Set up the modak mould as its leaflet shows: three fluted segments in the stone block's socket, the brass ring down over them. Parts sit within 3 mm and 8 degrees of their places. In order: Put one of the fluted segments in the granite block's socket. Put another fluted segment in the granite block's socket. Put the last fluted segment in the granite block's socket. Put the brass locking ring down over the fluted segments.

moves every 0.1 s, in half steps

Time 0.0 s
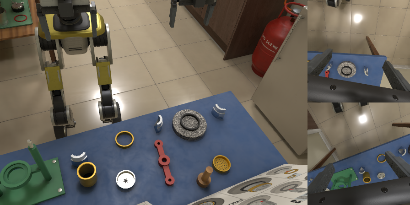C549 R454611400500600500597500523110e384568411 L540621440500600500597500523110e549579510

hold
B501500496
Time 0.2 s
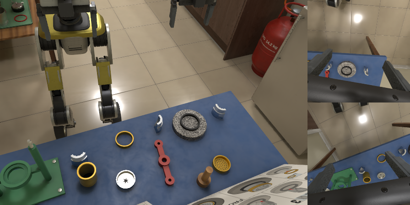C549 R454611400500600500597500523110e384568411 L540621439500600500597500523110e549579510

B505500486
B510500471
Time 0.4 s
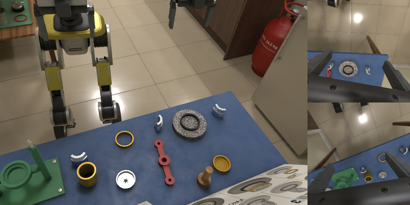C549 R452611398500600500598500520110e383568411 L539621435500600500598500520110e550579507

L499500496 B515499457
R498500497 B518499445
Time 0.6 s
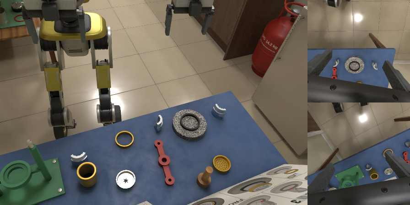C549 R445611393500600500599500513110e378568411 L535621424500600500599500513110e551579497

B521499436
R497500500 L499500498 B524499429
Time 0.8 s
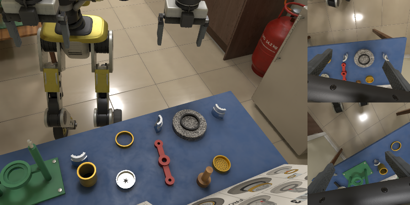C549 R435611387500600500600500503110e371568412 L528621409500600500600500503110e551579481

B525498426
B525498426
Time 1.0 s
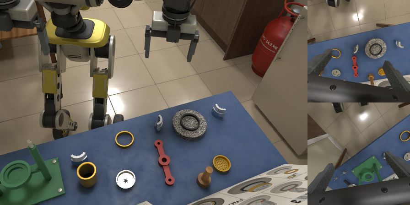C549 R424611381500600500600500492110e362568413 L518621392500600500600500492110e549579461

B524498429
B522499435
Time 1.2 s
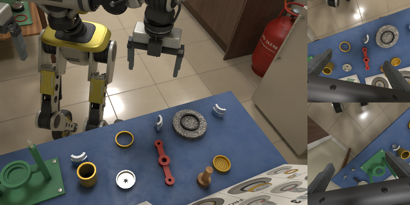C549 R412611377500600500598500482110e355568415 L508621378500600500598500482110e545578443

B519499443
B515499454
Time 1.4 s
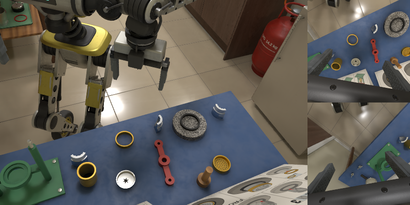C549 R403611374500600500596500474110e348568418 L498621367500600500596500474110e541578428

R501500502 B510499467
L502500503 B506500482
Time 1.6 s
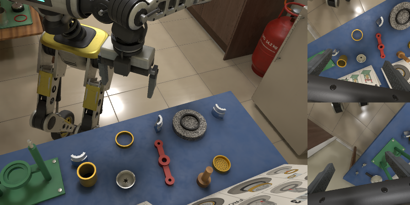C549 R398611373500600500595500470110e345568419 L493621363500600500595500469110e538578420

hold
R504500499
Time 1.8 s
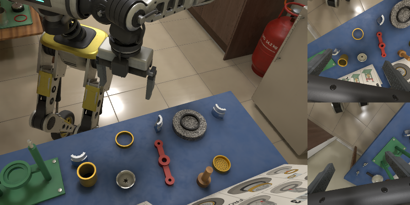C549 R398611373500600500595500469110e344568420 L493621362500600500595500469110e537579418

L501500502
hold
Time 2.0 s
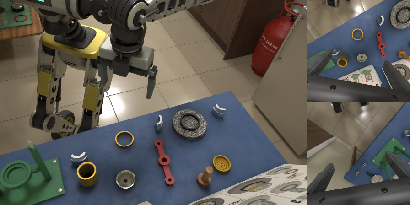C549 R399611373500600500595500469110e345568419 L493621363500600500595500469110e537579418

hold
hold
L492508496500506500460
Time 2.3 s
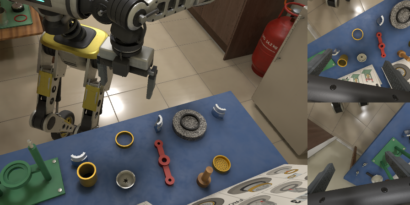C549 R399611373500600500595500469110e345568419 L493621363500600500595500469110e537579418

L484520490500514500460
L472536484500524500460
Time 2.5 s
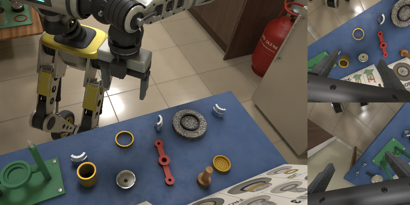C549 R399611373500600500595500469110e345568419 L492623362500600500594500465071e537579417

L463546478500532500460
L456554473500536500460
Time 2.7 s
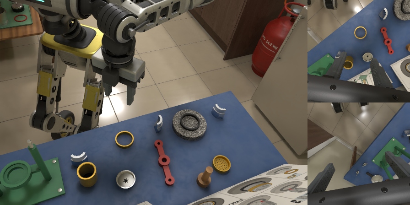C549 R399611373500600500595500469110e345568419 L488628359500600500589500454037e535577414

L453556473500538500485
L452556471498538501500
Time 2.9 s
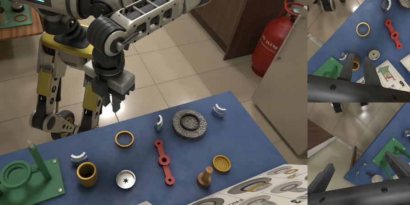C549 R399611373500600500595500469110e345568419 L483634357501600501582500442022e531576409

L452556471498538501500
L455556472498538501500
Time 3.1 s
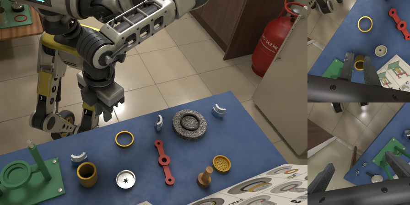C549 R399611373500600500595500469110e345568419 L478640354501600500573500431022e528575404

L453556473498538501500
L452556471498538501500
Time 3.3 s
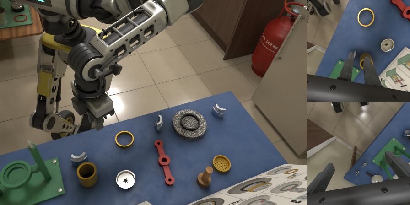C549 R399611373500600500595500469110e345568419 L473646351500600500562500422022e523574399

L454556470498538501500
L454556470500538500500
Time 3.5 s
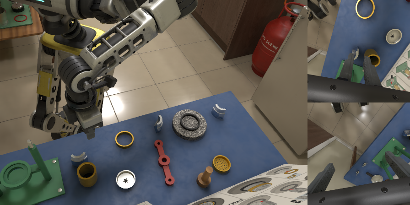C549 R399611373500600500595500469110e345568419 L468653348500600500550500414022e518575393

L455558472500538500500
L463568478498530501500
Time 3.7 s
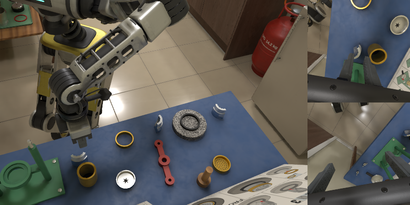C549 R399611373500600500595500469110e345568419 L463659345501600501537500407022e513576388

L476574486498520501500
L489568493498510501500
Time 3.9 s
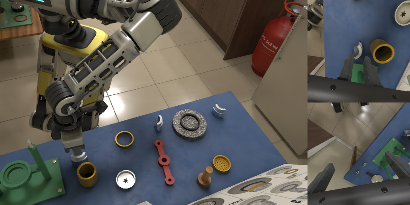C549 R399611373500600500595500469110e345568419 L460667343501600500530500405022e509579384

L498558497
L502544499
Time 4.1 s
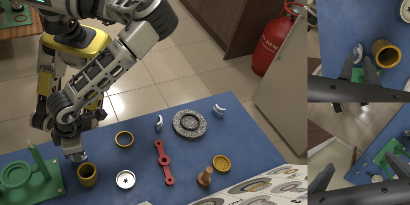C549 R399611373500600500595500469110e345568419 L459673343500600500528500404022e508582382

L500532500
L500518500
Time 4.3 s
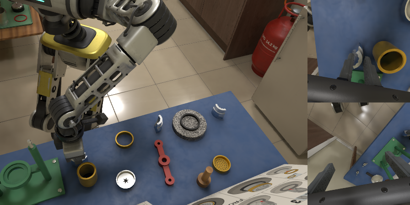C549 R399611373500600500595500469110e345568419 L459677343500600500528500404022e507583381

hold
hold
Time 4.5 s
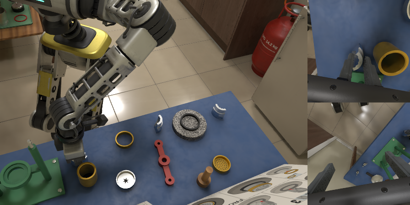C549 R399611373500600500595500469110e345568419 L459678343500600500528500404022e507584380

hold
L500498500500500500478
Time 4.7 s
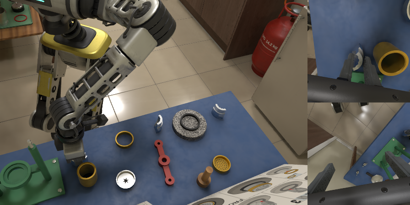C549 R399611373500600500595500469110e345568419 L460678343500600500529500404022e507584380

hold
L500500500
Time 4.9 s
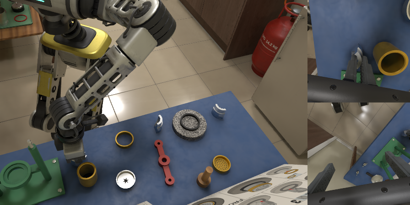C549 R399611373500600500595500469110e345568419 L460678343500600500528500404009e507584380

hold
L500492500
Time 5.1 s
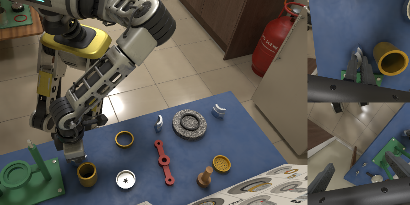C549 R399611373500600500595500469110e345568419 L460678343500600500529500404009e507584380

L500476500
L500450500
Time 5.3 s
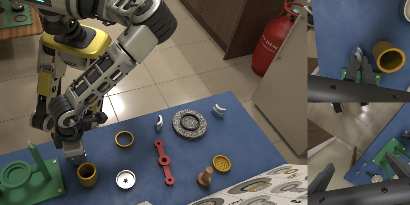C549 R399611373500600500595500469110e345568419 L460674343500600500529500404009e508583381

L503424500500498500500
L525424509500496500500
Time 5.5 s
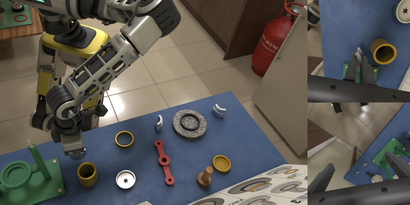C549 R399611373500600500595500469110e345568419 L460665343500600499529499404009e510580384

L562450525500496500500
L591478535503494500500
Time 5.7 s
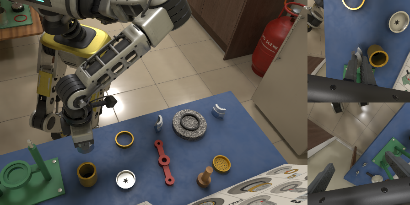C549 R398611373500600500595500469110e345568419 L468661346500600499531499405009e516578389

L601492538502494499500
L604498538502494499500
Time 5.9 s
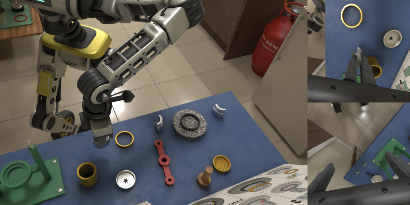C549 R399611373500600500595500469110e345568419 L479661350500600500533500406009e526582396

L604500538500494500500
L590502534
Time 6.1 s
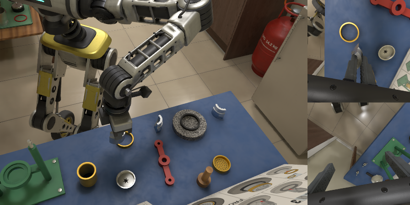C549 R399611373500600500595500469110e345568419 L490661354499600499535500406009e536589405

L567502527500496497500
L548502519
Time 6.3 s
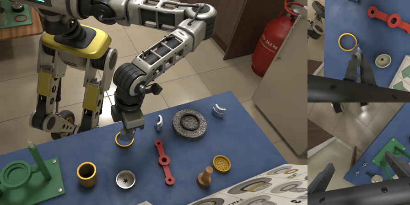C549 R399611373500600500595500469110e345568419 L496661357499600499537500407009e542600412

L541500516e514648527
L545502518502498499500e497646522
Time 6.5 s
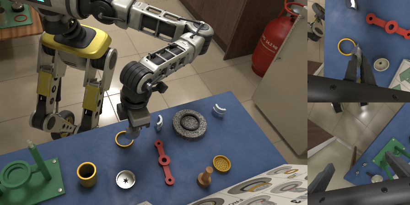C549 R399611373500600500595500469110e344568419 L500660358499600499536500407009e543616414

L565502525502496499500e493616536
L590502534502494499500e499578557
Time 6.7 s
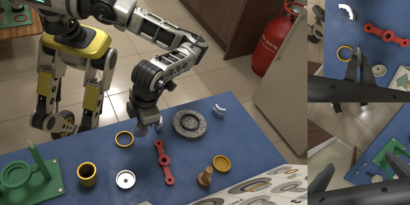C549 R398611373500600500595500469110e345568419 L507661361499600500538500407009e542629418

L605502540502492499500e505546568
L608500540500492497500e509520569
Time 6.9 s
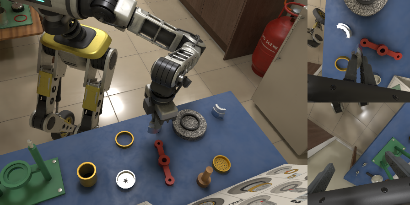C549 R399611373500600500595500469110e345568419 L519661365498600500541500409009e543635425

L605500540500494497500e509504564
L605500540502494496500e510496561
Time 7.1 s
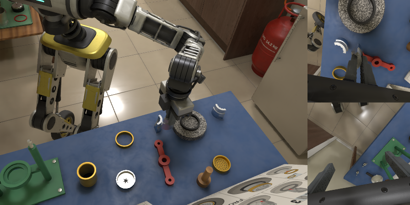C549 R399611373500600500595500469110e345568419 L529661370499600500542500409009e543636432

L604500538500494497500e506494553
L598498538500494497500e503496546
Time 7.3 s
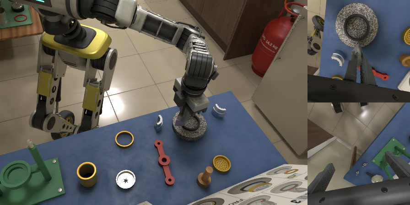C549 R399611373500600500595500469110e345568419 L540661374499600500544500410009e544636438

L579498530e502496532
L553498519502498499500e501496517
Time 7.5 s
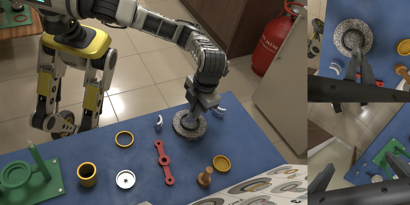C549 R399611373500600500595500469110e345568419 L548661376499600500545500411009e544636442

L529498508e501498507
L512500503e501498504
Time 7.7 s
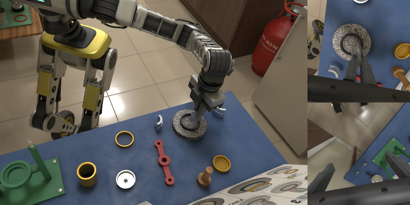C549 R399611373500600500595500469110e345568419 L550661377499600500546500411009e544635443

L503500500
hold
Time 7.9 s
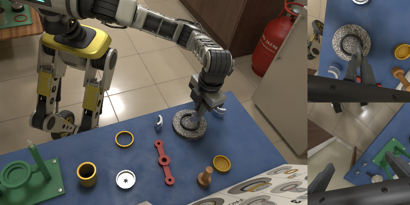C549 R399611373500600500595500469110e345568419 L550661377500600500546500411009e544635443

L500500500
L498512501500502500500
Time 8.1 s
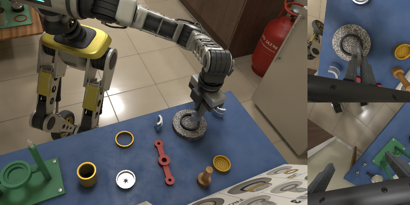C549 R399611373500600500595500469110e345568419 L550661377500600500545500411009e544635443

L498528504500504500500
L498538504500504500500
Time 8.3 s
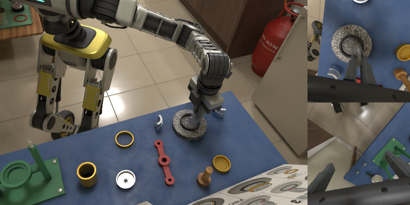C549 R399611373500600500595500469110e345568419 L550665378500600501544501410009e544636444

L497538502
L498530501
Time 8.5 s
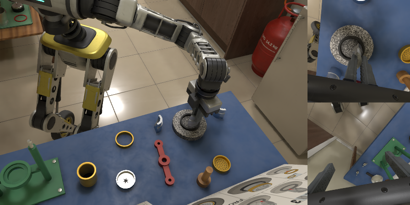C549 R399611373500600500595500469110e345568419 L549669378500600500544500410009e543637445

L500522500499502498500
L500516500
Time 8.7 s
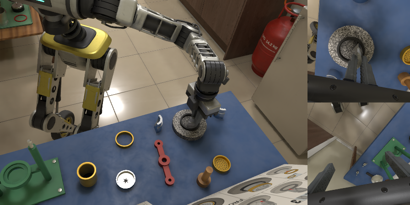C549 R399611373500600500595500469110e345568419 L549671378500600500543500410009e543638446

L500514500500500500500
L500508500
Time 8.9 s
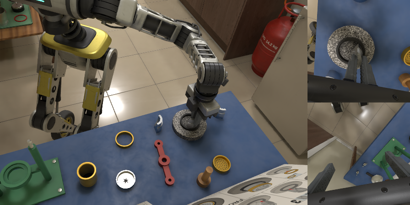C549 R399611373500600500595500469110e345568419 L549672378500600500543500410009e543638446

hold
L500502500
hold
L500502500500500500513
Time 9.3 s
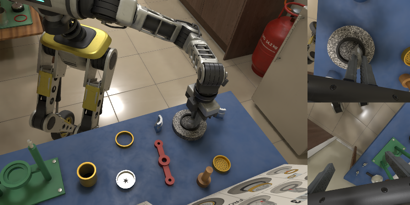C549 R399611373500600500595500469110e345568419 L549672378500600500543500410009e543638446

hold
hold
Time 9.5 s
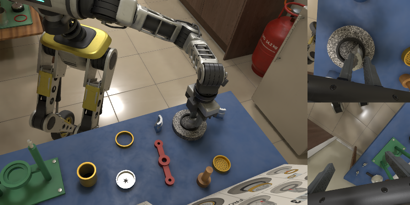C549 R399611373500600500595500469110e345568419 L549673378500600500543500410022e543638446

hold
L500498500
L500488500
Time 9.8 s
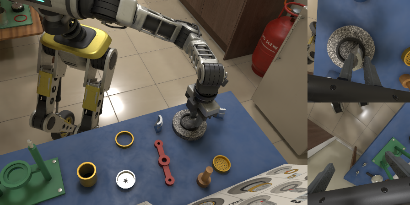C549 R399611373500600500595500469110e345568419 L549673378500600500543500410022e543638446

L500472500
L496448501500496500500
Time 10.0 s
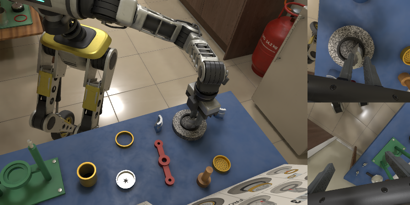C549 R399611373500600500595500469110e345568419 L550670378500600500543500410022e543638446

L487432500500490500506e509478485
L477448500500480500500e510474490
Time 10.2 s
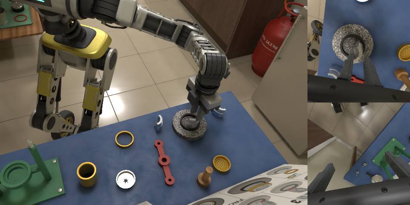C549 R399611373500600500595500469110e345568419 L548663378500600500546500411028e544636444

L468480502500470500500e504488499
L463500501500464500500e500502500
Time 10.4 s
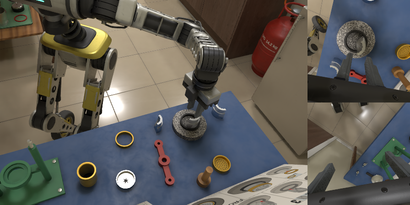C549 R399611373500600500595500469110e345568419 L545660378501600500555500417028e545634444

L460504501501462502500e499504498
L460504501501462502500e499504498
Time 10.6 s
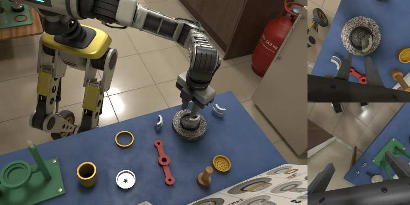C549 R399611373500600500595500469110e345568419 L541660378500600500567500425028e545635444

L461504502500462500500e499504498
L461504502498464501500e500498500
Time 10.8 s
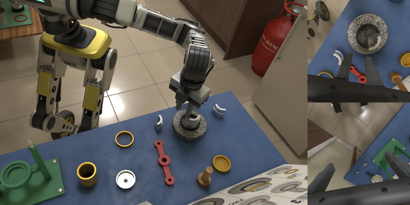C549 R399611373500600500595500469110e345568419 L537661378501600500577500436028e544635444

L460504501498464501500e504488505
L460504501500464500500e504486499
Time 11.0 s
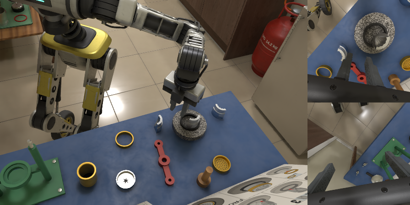C549 R399611373500600500595500469110e345568419 L532661379500600500584500446028e545634444

L463504501500462500500e502494496
L461504502501462502500
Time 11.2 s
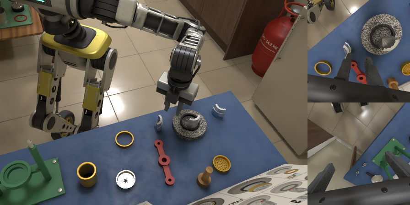C549 R399611373500600500595500469110e345568419 L528662379501600500591499459028e545633444

L461504502500464500500
L470524501500470500500
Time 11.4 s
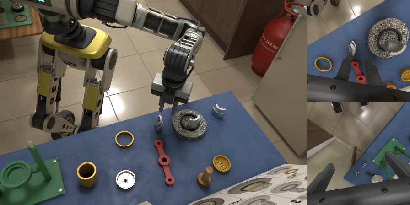C549 R399611373500600500595500469110e345568419 L524662379501600500596499471028e545633443

L479548499498480501500
L487558500500490503500
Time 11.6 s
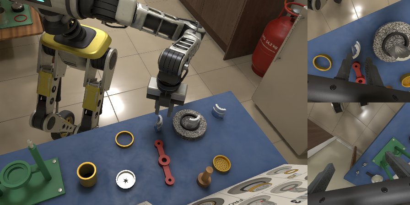C549 R399611373500600500595500469110e345568419 L522667379500600500598500479028e545634444

L496554501500496500500
L501544502
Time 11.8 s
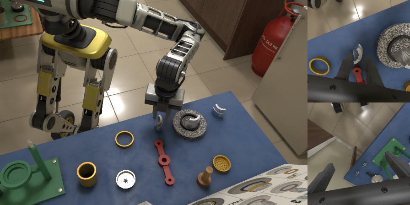C549 R399611373500600500595500469110e345568419 L521673379500600500598500481028e544635445

L500532500
L500518500
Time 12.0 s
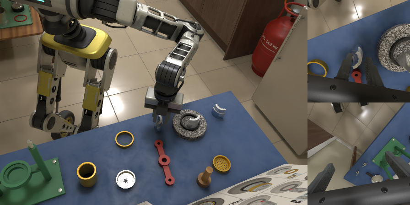C549 R399611373500600500595500469110e345568419 L521677379501600500598500481028e544636446

L500508500
hold
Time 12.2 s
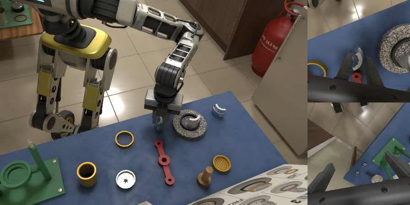C549 R399611373500600500595500469110e345568419 L521678379500600500598500481028e544636446

hold
L500500500500500500472
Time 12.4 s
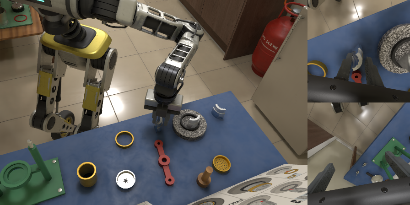C549 R399611373500600500595500469110e345568419 L521678379500600500598500481028e544636446

hold
hold
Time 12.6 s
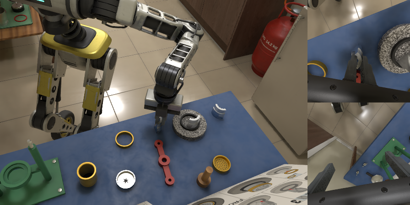C549 R399611373500600500595500469110e345568419 L521678379500600500598500481009e544636446

hold
L500498500
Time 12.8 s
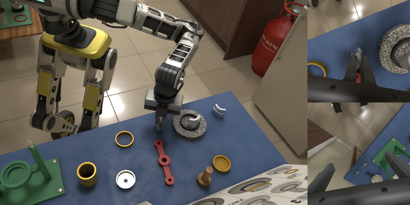C549 R399611373500600500595500469110e345568419 L521678379500600500598500481009e544636446

L500486500
L500472500
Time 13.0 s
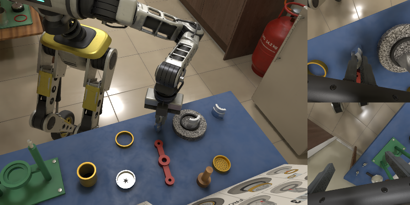C549 R399611373500600500595500469110e345568419 L521676379500600500598500481009e544636446

L506452498500494500500
L513436495500486500500
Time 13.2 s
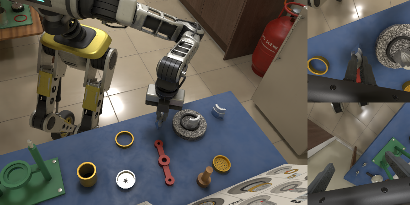C549 R399611373500600500595500469110e345568419 L522670379500600500599500484009e544636445

L523438490500476500500
L530454489500468500500
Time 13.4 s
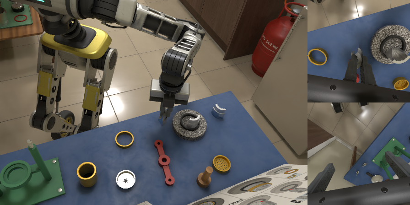C549 R399611373500600500595500469110e345568419 L525664378500600500600500494009e544635443

L534464489500464500500
L536466487500464500500e508476491
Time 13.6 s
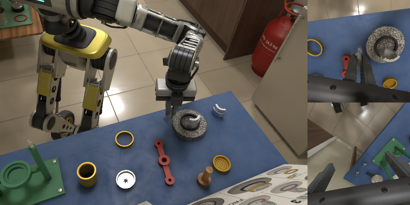C549 R399611373500600500595500469110e345568419 L528660376500600500600500508009e545634441

L536466487500464500500e508472491
L534468489500464500500e505480491
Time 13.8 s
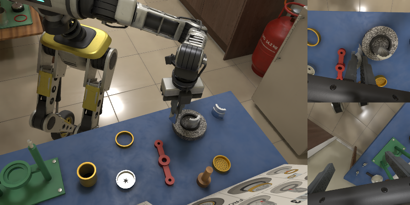C549 R399611373500600500595500469110e345568419 L532656375500600500598500521009e546631440

L537470492500464500500e505482494
L539476495500464500500e506478498
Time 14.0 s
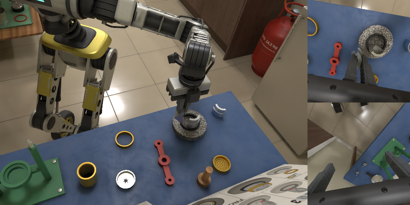C549 R399611373500600500595500469110e345568419 L536653374500600500594500534009e546629439

L541482501500464500500e504486505
L543488507500464500500e503490513
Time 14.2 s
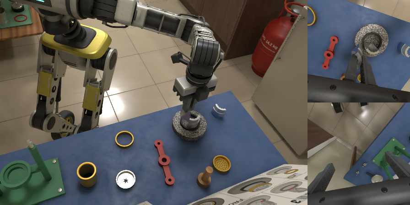C549 R399611373500600500595500469110e345568419 L541652374499600500588501547009e547627439

L543496512499464498500e502492519
L539504520500464497500
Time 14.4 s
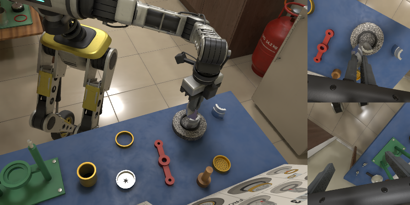C549 R399611373500600500595500469110e345568419 L545652376500600500581500558009e547626441

L531510529502464499500
L523512533500464500500
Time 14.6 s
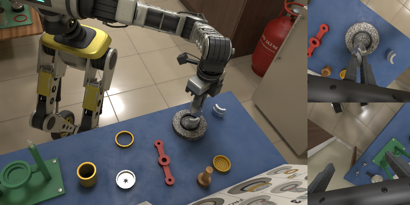C549 R399611373500600500595500469110e345568419 L548653379500600500573500569009e547628444

L516514536500466500500e494514538
L510516538500468500500e494510541
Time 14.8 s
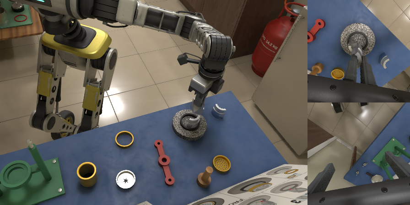C549 R399611373500600500595500469110e345568419 L550654383500600500563500577009e546629448

L507514532500474500500
L504510522500482500500
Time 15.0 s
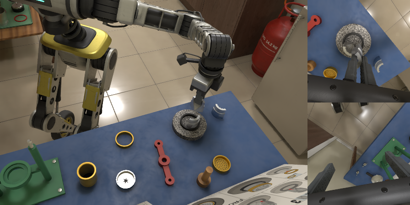C549 R399611373500600500595500469110e345568419 L550656387500600500556500583009e545630452

L501504512
hold
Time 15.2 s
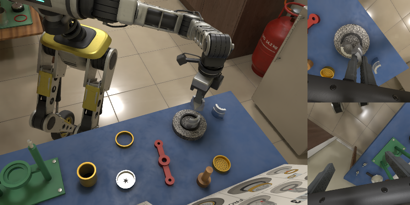C549 R399611373500600500595500469110e345568419 L551656388500600500554500584009e545631453

L500500500500500500500
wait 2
L500510500
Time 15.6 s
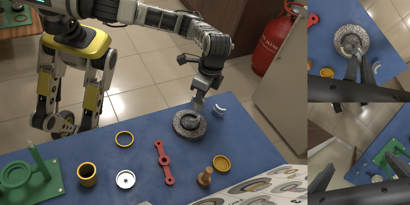C549 R399611373500600500595500469110e345568419 L551656387500600500554500584009e545631453

L499524498
L499540498
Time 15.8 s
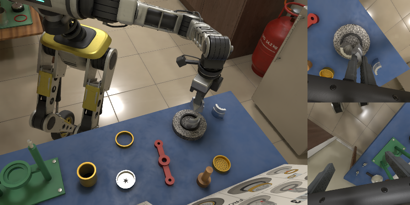C549 R399611373500600500595500469110e345568419 L551659387500600500554500584009e544632454

L497552500
L497548500
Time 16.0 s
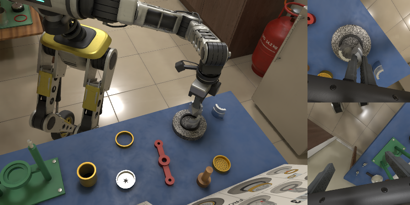C549 R399611373500600500595500469110e345568419 L550664387500600500554500584009e544633455

L496536495
L498524497
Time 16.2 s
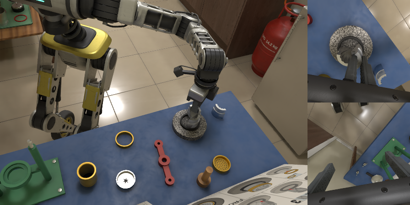C549 R399611373500600500595500469110e345568419 L550669387500600500554500584009e543634456

L499516498
L500514500
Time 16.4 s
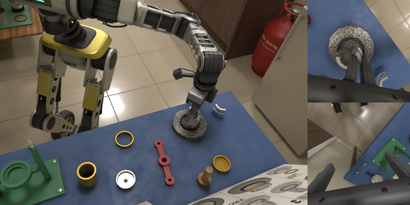C549 R399611373500600500595500469110e345568419 L550671387500600500554500584009e543635456

L500512500
L500508500
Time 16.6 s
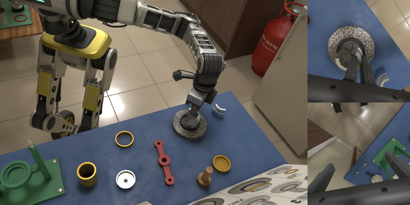C549 R399611373500600500595500469110e345568419 L550672387500600500554500584009e543635456

hold
hold
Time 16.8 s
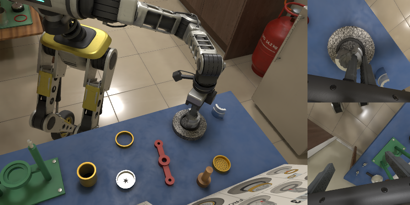C549 R399611373500600500595500469110e345568419 L550672387500600500554500584009e543635456

L500502500500500500513
hold
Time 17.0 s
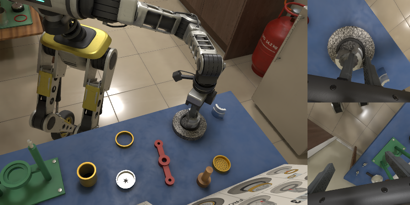C549 R399611373500600500595500469110e345568419 L550672387500600500554500584022e543635456

hold
hold
L500498500
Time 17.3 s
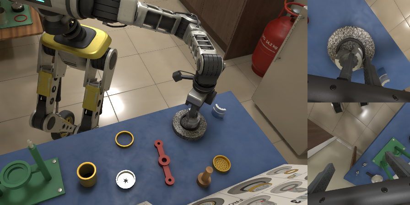C549 R399611373500600500595500469110e345568419 L550672387500600500554500584022e543635456

L500486500e503492500
L500472500e505488496
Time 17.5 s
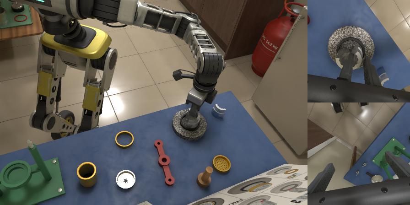C549 R399611373500600500595500469110e345568419 L550671387500600500554500584022e543634456

L510450503e505490491
L523434507500500500506e507486489
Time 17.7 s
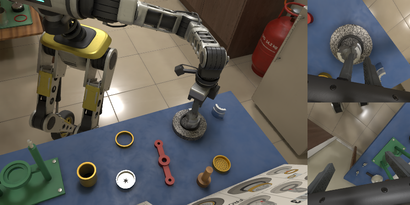C549 R399611373500600500595500469110e345568419 L551664387500600500554500584024e544633455

L552448518500504500500
L581476528500506500500
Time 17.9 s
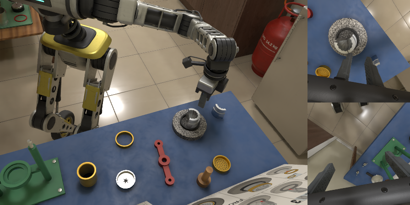C549 R398611373500600500595500469110e345568419 L558660389500600499556500583028e544632455

L597498533500506500500
L597510533500508500500
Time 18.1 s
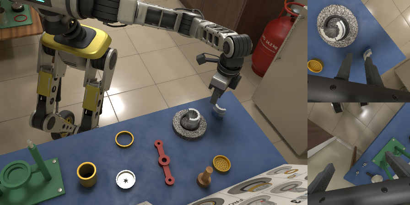C549 R399611373500600500595500469110e345568419 L568660393500600499558501582028e544631456

L567536524502506499500e496514501
L529564511
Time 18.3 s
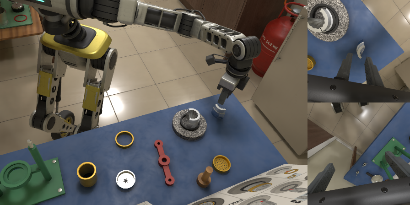C549 R399611373500600500595500469110e345568419 L574664395499600500559501581028e544632456

L507570502
L501558502
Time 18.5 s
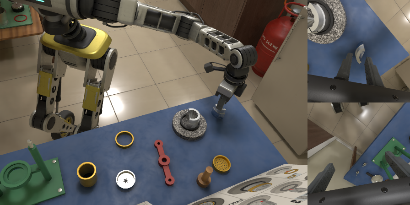C549 R399611373500600500595500469110e345568419 L575672395500600500559500580028e543635457

L500542500
L499532498
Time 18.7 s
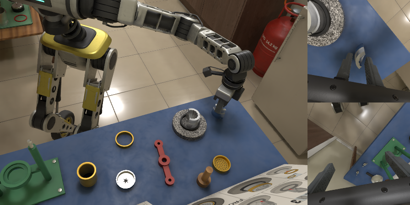C549 R399611373500600500595500469110e345568419 L575676395500600500559500581028e542636458

L499520498
hold
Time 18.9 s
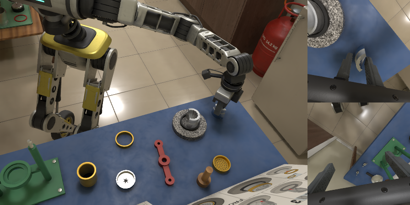C549 R399611373500600500595500469110e345568419 L574678395500600500559500581028e542637458

hold
hold
L500500500500502500472
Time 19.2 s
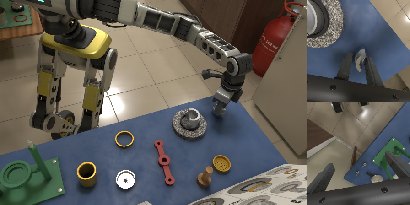C549 R399611373500600500595500469110e345568419 L574678395500600500559500580028e542637458

hold
L500500500500500500500
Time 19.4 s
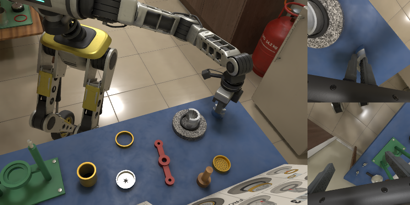C549 R399611373500600500595500469110e345568419 L574678395500600500560500580009e542637458

hold
L500494500
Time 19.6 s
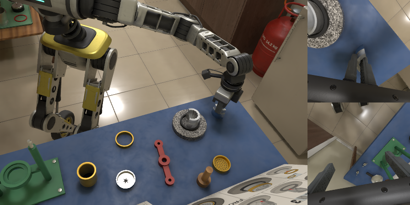C549 R399611373500600500595500469110e345568419 L574678395500600500560500580009e542637458

L500478500
L498458497500504500500
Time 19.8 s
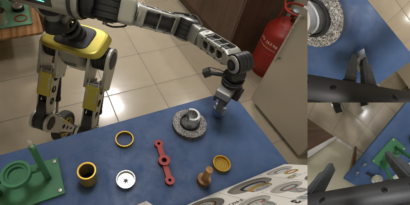C549 R399611373500600500595500469110e345568419 L574675395500600500560500580009e542636458

L492436486500512500500
L483428475500522500500
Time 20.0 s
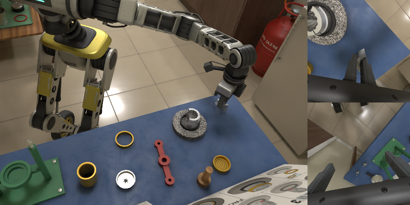C549 R399611373500600500595500469110e345568419 L573667393500600500564500577009e543635456

L476436466500530500500
L472448461500536500500
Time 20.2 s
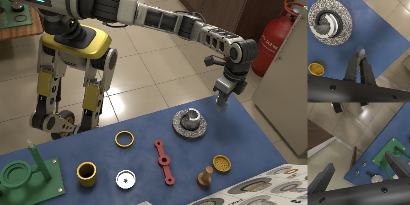C549 R399611373500600500595500469110e345568419 L570661389500600499573500568009e544632453

L468456462501538502500
L464460467500538500500
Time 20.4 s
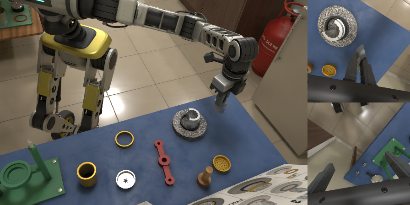C549 R399611373500600500595500469110e345568419 L567656385500600500582500557009e546630449

L458468472500538500500e506480482
L451476480500538500500e505480491
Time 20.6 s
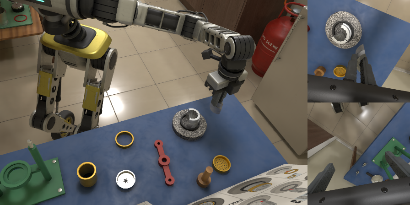C549 R399611373500600500595500469110e345568419 L562653383500600500589500545009e546628447

L443484489500538500500e503486500
L439490497500538500500e501494504
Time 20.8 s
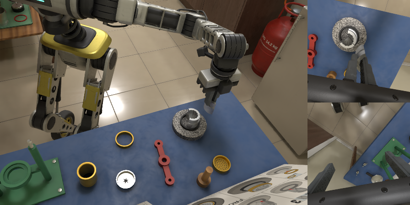C549 R399611373500600500595500469110e345568419 L556651382501600500595500531009e547626447

L436498502501538502500e499502506
L438506505501536502500e499504508
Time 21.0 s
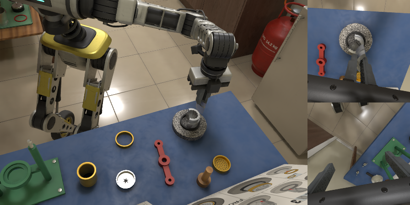C549 R399611373500600500595500469110e345568419 L549652382500600500598500518009e547626447

L445514505500536500500
L460520504500532500500
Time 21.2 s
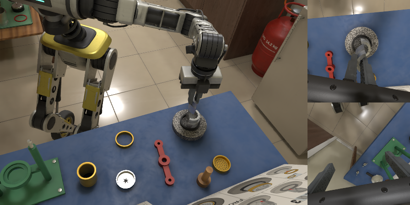C549 R399611373500600500595500469110e345568419 L543653383501600500600499504009e546627448

L478520502500524503500
L492516499500514503500e497512502
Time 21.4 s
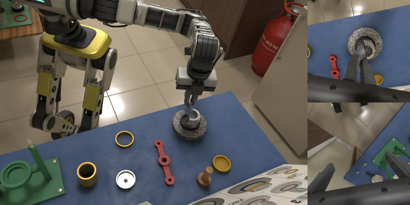C549 R399611373500600500595500469110e345568419 L542656383500600500600500497009e546628449

L497510500500506500500
hold
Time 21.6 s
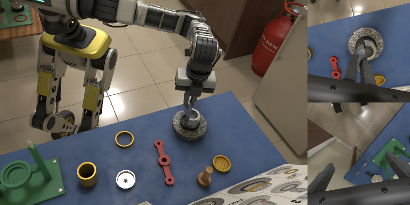C549 R399611373500600500595500469110e345568419 L541656383500600500600500495009e546629449

hold
L500512500
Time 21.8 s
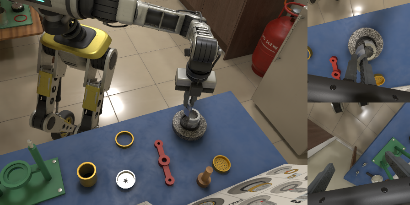C549 R399611373500600500595500469110e345568419 L541657383500600500600500495009e546629449

L500528500
L501544502
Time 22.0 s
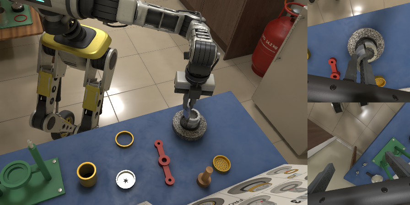C549 R399611373500600500595500469110e345568419 L541661383500600500600500495009e546629450

L503552500e490530510
L504544499e491530507
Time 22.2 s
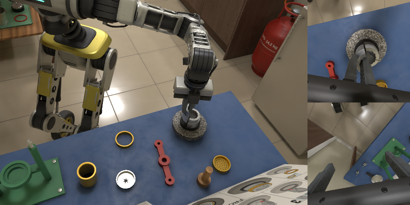C549 R399611373500600500595500469110e345568419 L542666383500600500600500495009e545632451

L504532499
L503522500
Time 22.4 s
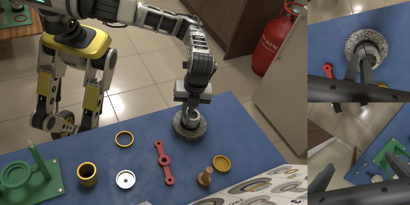C549 R399611373500600500595500469110e345568419 L542669383500600500600500495009e544634452

L503516500
L500514500
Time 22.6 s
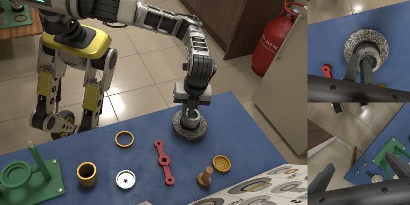C549 R399611373500600500595500469110e345568419 L542671383500600500600500495009e544634452

L500512500
hold
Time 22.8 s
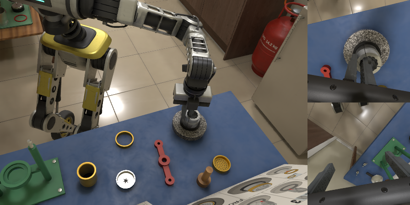C549 R399611373500600500595500469110e345568419 L542672383500600500600500495009e544634453

L500502500
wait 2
L500502500500500500513
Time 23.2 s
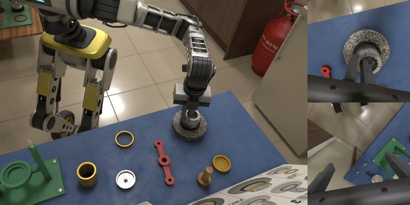C549 R399611373500600500595500469110e345568419 L542672383500600500600500495009e544634453

hold
hold
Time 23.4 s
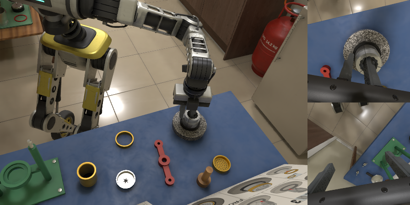C549 R399611373500600500595500469110e345568419 L542672383500600500600500495022e544635453

hold
L500492500
L500476500
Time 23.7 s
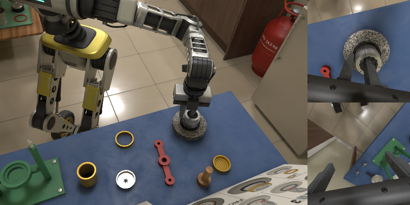C549 R399611373500600500595500469110e345568419 L542672383500600500600500496022e544634453

L498456494
L492436483
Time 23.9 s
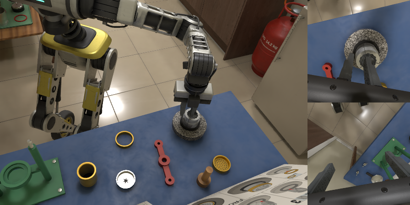C549 R399611373500600500595500469110e345568419 L542667382500600500600500495022e544634451

L476442463500500500540
L456468438500500500540
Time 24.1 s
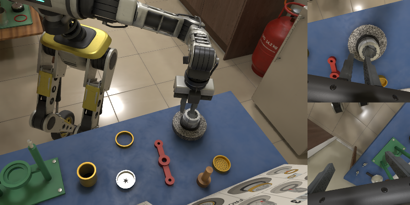C549 R399611373500600500595500469110e345568419 L540661379500600500600500495022e545632446

L435490429500500500540
L418498437500498500540e507456434
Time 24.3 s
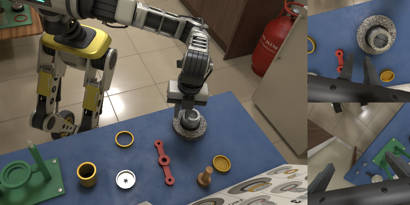C549 R399611373500600500595500469110e345568419 L533659371500600500600500495022e546628438

L408500450500498500540
L402504462498500501526
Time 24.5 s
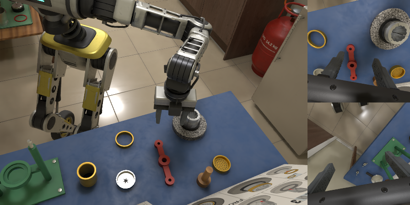C549 R399611373500600500595500469110e345568419 L524659366501600500600499496062e547623431

L398510470498500501500
L397518482e489466440
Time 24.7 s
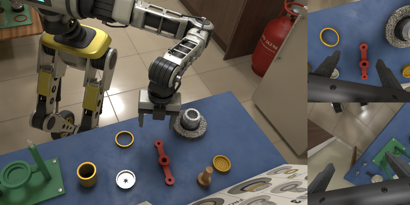C549 R399611373500600500595500469110e345568419 L513660362501600500600499496078e546618425

L402530495e487472451
L411546513
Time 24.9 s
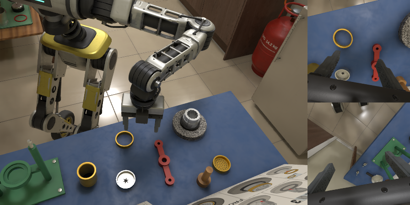C549 R398611373500600500595500469110e345568419 L502663361501600500600499496078e545615419

L430562521500498503500
L458572518
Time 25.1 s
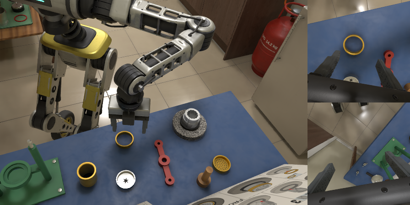C549 R399611373500600500595500469110e345568419 L494669364501600500600499497078e544613416

L480570510
L494560505
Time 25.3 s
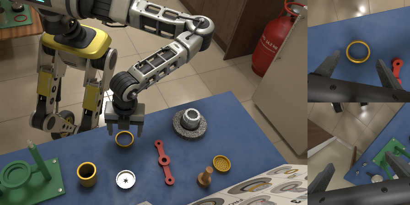C549 R399611373500600500595500469110e345568419 L492677365501600500600499497078e543612414

L498546501
L500536500
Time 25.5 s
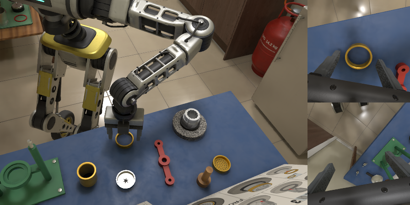C549 R399611373500600500595500469110e345568419 L492682365500600500600500497078e543611413

L500524500
L500510500
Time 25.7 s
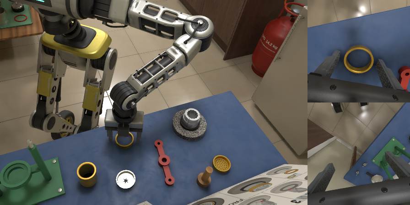C549 R399611373500600500595500469110e345568419 L492685365500600500600500497078e543611412

hold
hold
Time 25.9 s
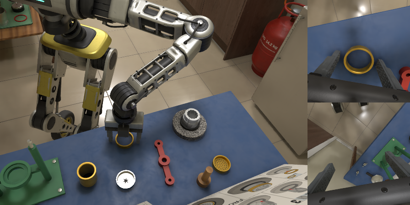C549 R399611373500600500595500469110e345568419 L492685365500600500600500497078e543611412

L500500500500500500460
L500500500500500500460
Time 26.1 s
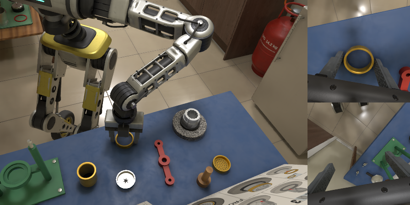C549 R399611373500600500595500469110e345568419 L492685365500600500600500497059e543611412

L500500500500500500460
L500500500500500500490
L500492500500500500490
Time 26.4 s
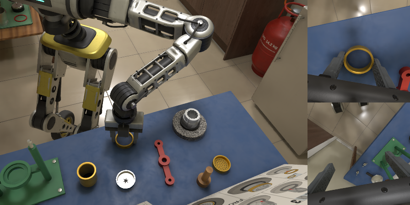C549 R399611373500600500595500469110e345568419 L492685365500600500600500497059e543611412

L500478500500500500490
L506454501
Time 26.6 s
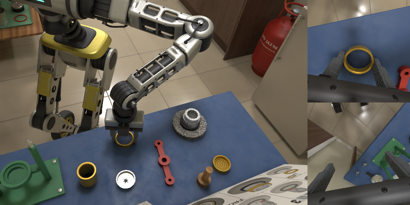C549 R399611373500600500595500469110e345568419 L492683365500600500600500497059e543611413

L516430505
L534420511
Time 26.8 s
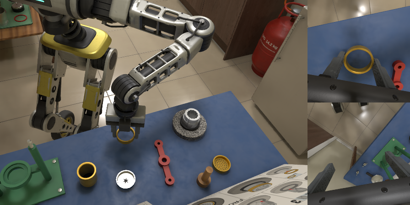C549 R399611373500600500595500469110e345568419 L494676365500600500600500497059e544614417

L558422518
L572432525
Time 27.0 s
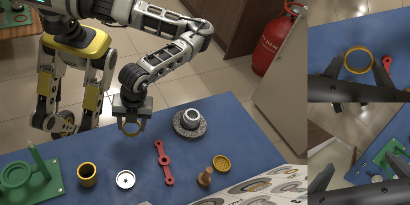C549 R399611373500600500595500469110e345568419 L499668367499600499600501497059e546620423

L583442529
L592458530
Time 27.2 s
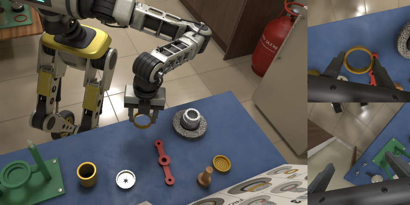C549 R399611373500600500595500469110e345568419 L508661370499600499600501497059e546626429

L599478532e497536555
L601496532e497528558
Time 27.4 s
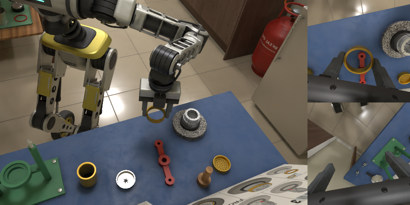C549 R399611373500600500595500469110e345568419 L518658373499600499600501497059e545631435

L604508533e495526555
L601518532e492524552
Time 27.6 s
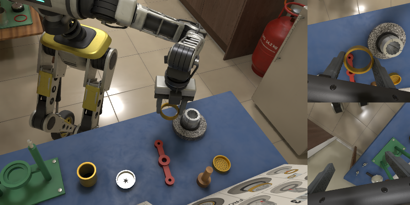C549 R399611373500600500595500469110e345568419 L529659377499600500600501497059e545634441

L596526532e491518547
L581524526
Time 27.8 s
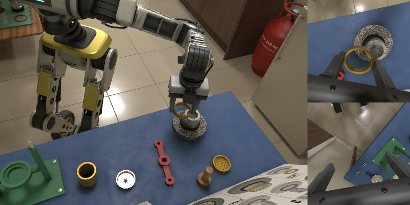C549 R399611373500600500595500469110e345568419 L539662380499600500600501497059e544636446

L556520517
L533512510
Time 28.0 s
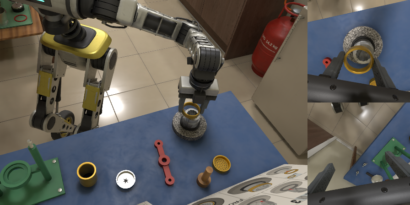C549 R399611373500600500595500469110e345568419 L546664382499600500600501497059e543637448

hold
hold
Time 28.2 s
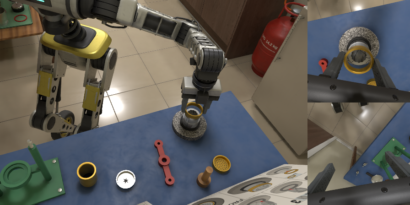C549 R399611373500600500595500469110e345568419 L547664383500600500600500497059e543637449

hold
L500510500
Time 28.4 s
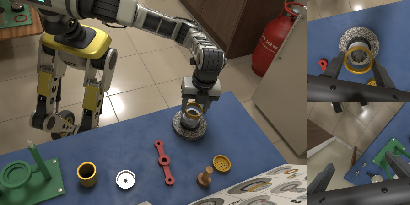C549 R399611373500600500595500469110e345568419 L547664382500600500600500497059e543637449

L500518500
L500518500
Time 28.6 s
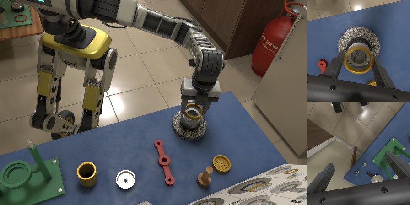C549 R399611373500600500595500469110e345568419 L547666382500600500600500497059e543638450

L500516500
L500516500
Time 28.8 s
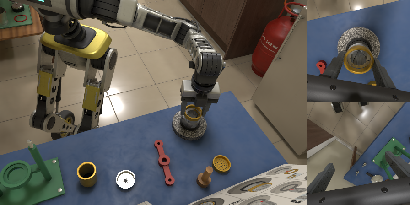C549 R399611373500600500595500469110e345568419 L547668382500600500600500497059e543638450

L500518500
L500520500
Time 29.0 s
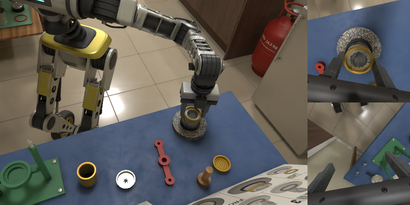C549 R399611373500600500595500469110e345568419 L547670382500600500600500497059e542638451

L500518500
L500510500
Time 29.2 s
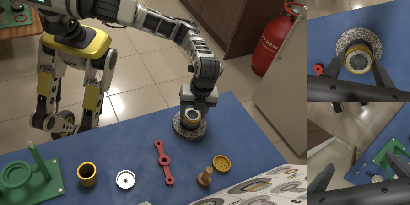C549 R399611373500600500595500469110e345568419 L547672382500600500600500497059e542639451

hold
hold
L500502500500500500515
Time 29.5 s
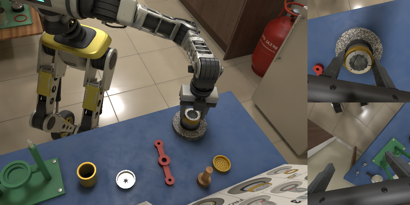C549 R399611373500600500595500469110e345568419 L547672382500600500600500497059e542639451

hold
hold
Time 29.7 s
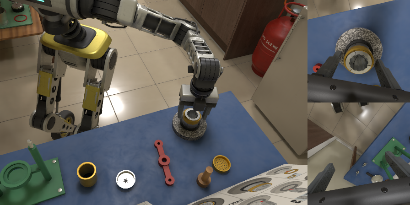C549 R399611373500600500595500469110e345568419 L547673382500600500600500497074e542639451

hold
L500494500
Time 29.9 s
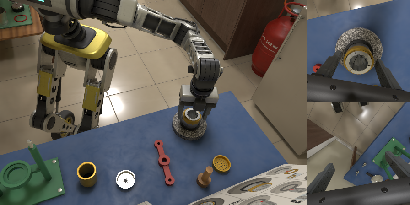C549 R399611373500600500595500469110e345568419 L547673382500600500600500497074e542639451

L500484500
L500468500
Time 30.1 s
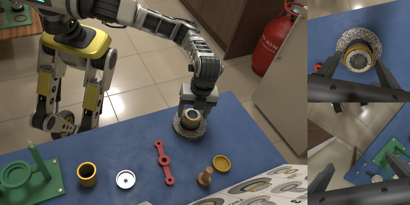C549 R399611373500600500595500469110e345568419 L547670383500600500600500497074e542639451

L500448500
L499436498e512474483
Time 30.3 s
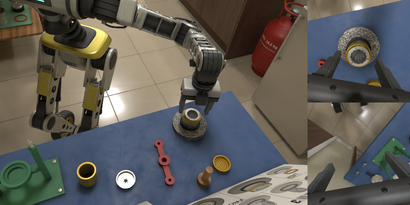C549 R399611373500600500595500469110e345568419 L547664382500600500600500497074e543638450

L500432500e517454489
L500442500e516452495
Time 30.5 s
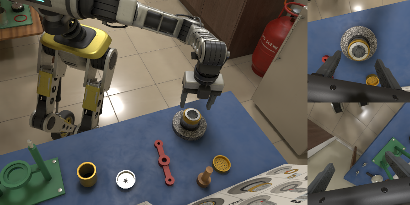C549 R399611373500600500595500469110e345568419 L547657383500600500600500497074e545633448

L500458500e512460499
L500478500e506478498
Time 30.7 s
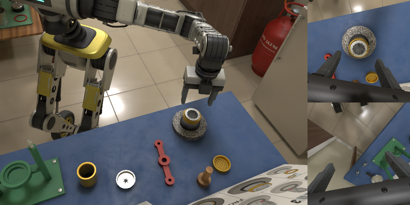C549 R399611373500600500595500469110e345568419 L547653382500600500600500497074e546629448

L502492499e503490500
hold
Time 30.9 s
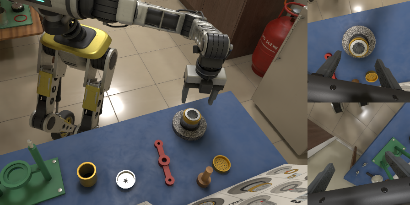C549 R399611373500600500595500469110e345568419 L547653382500600500600500497074e546628448

L500500500
hold
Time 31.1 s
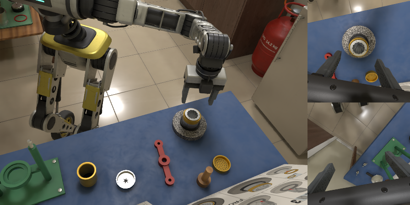C549 R399611373500600500595500469110e345568419 L547653382500600500600500497074e546628448

hold
hold
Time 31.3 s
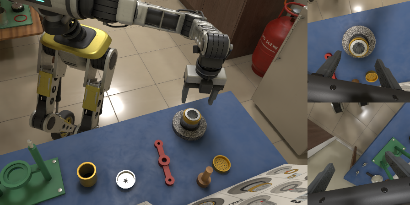C549 R399611373500600500595500469110e345568419 L547653382500600500600500497074e546628448

L500500500
hold
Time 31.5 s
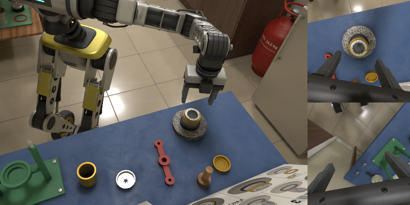C549 R399611373500600500595500469110e345568419 L547653382500600500600500497074e546628448

hold
hold
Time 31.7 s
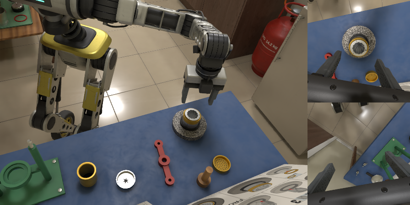C549 R399611373500600500595500469110e345568419 L547653382500600500600500497074e546628448

done
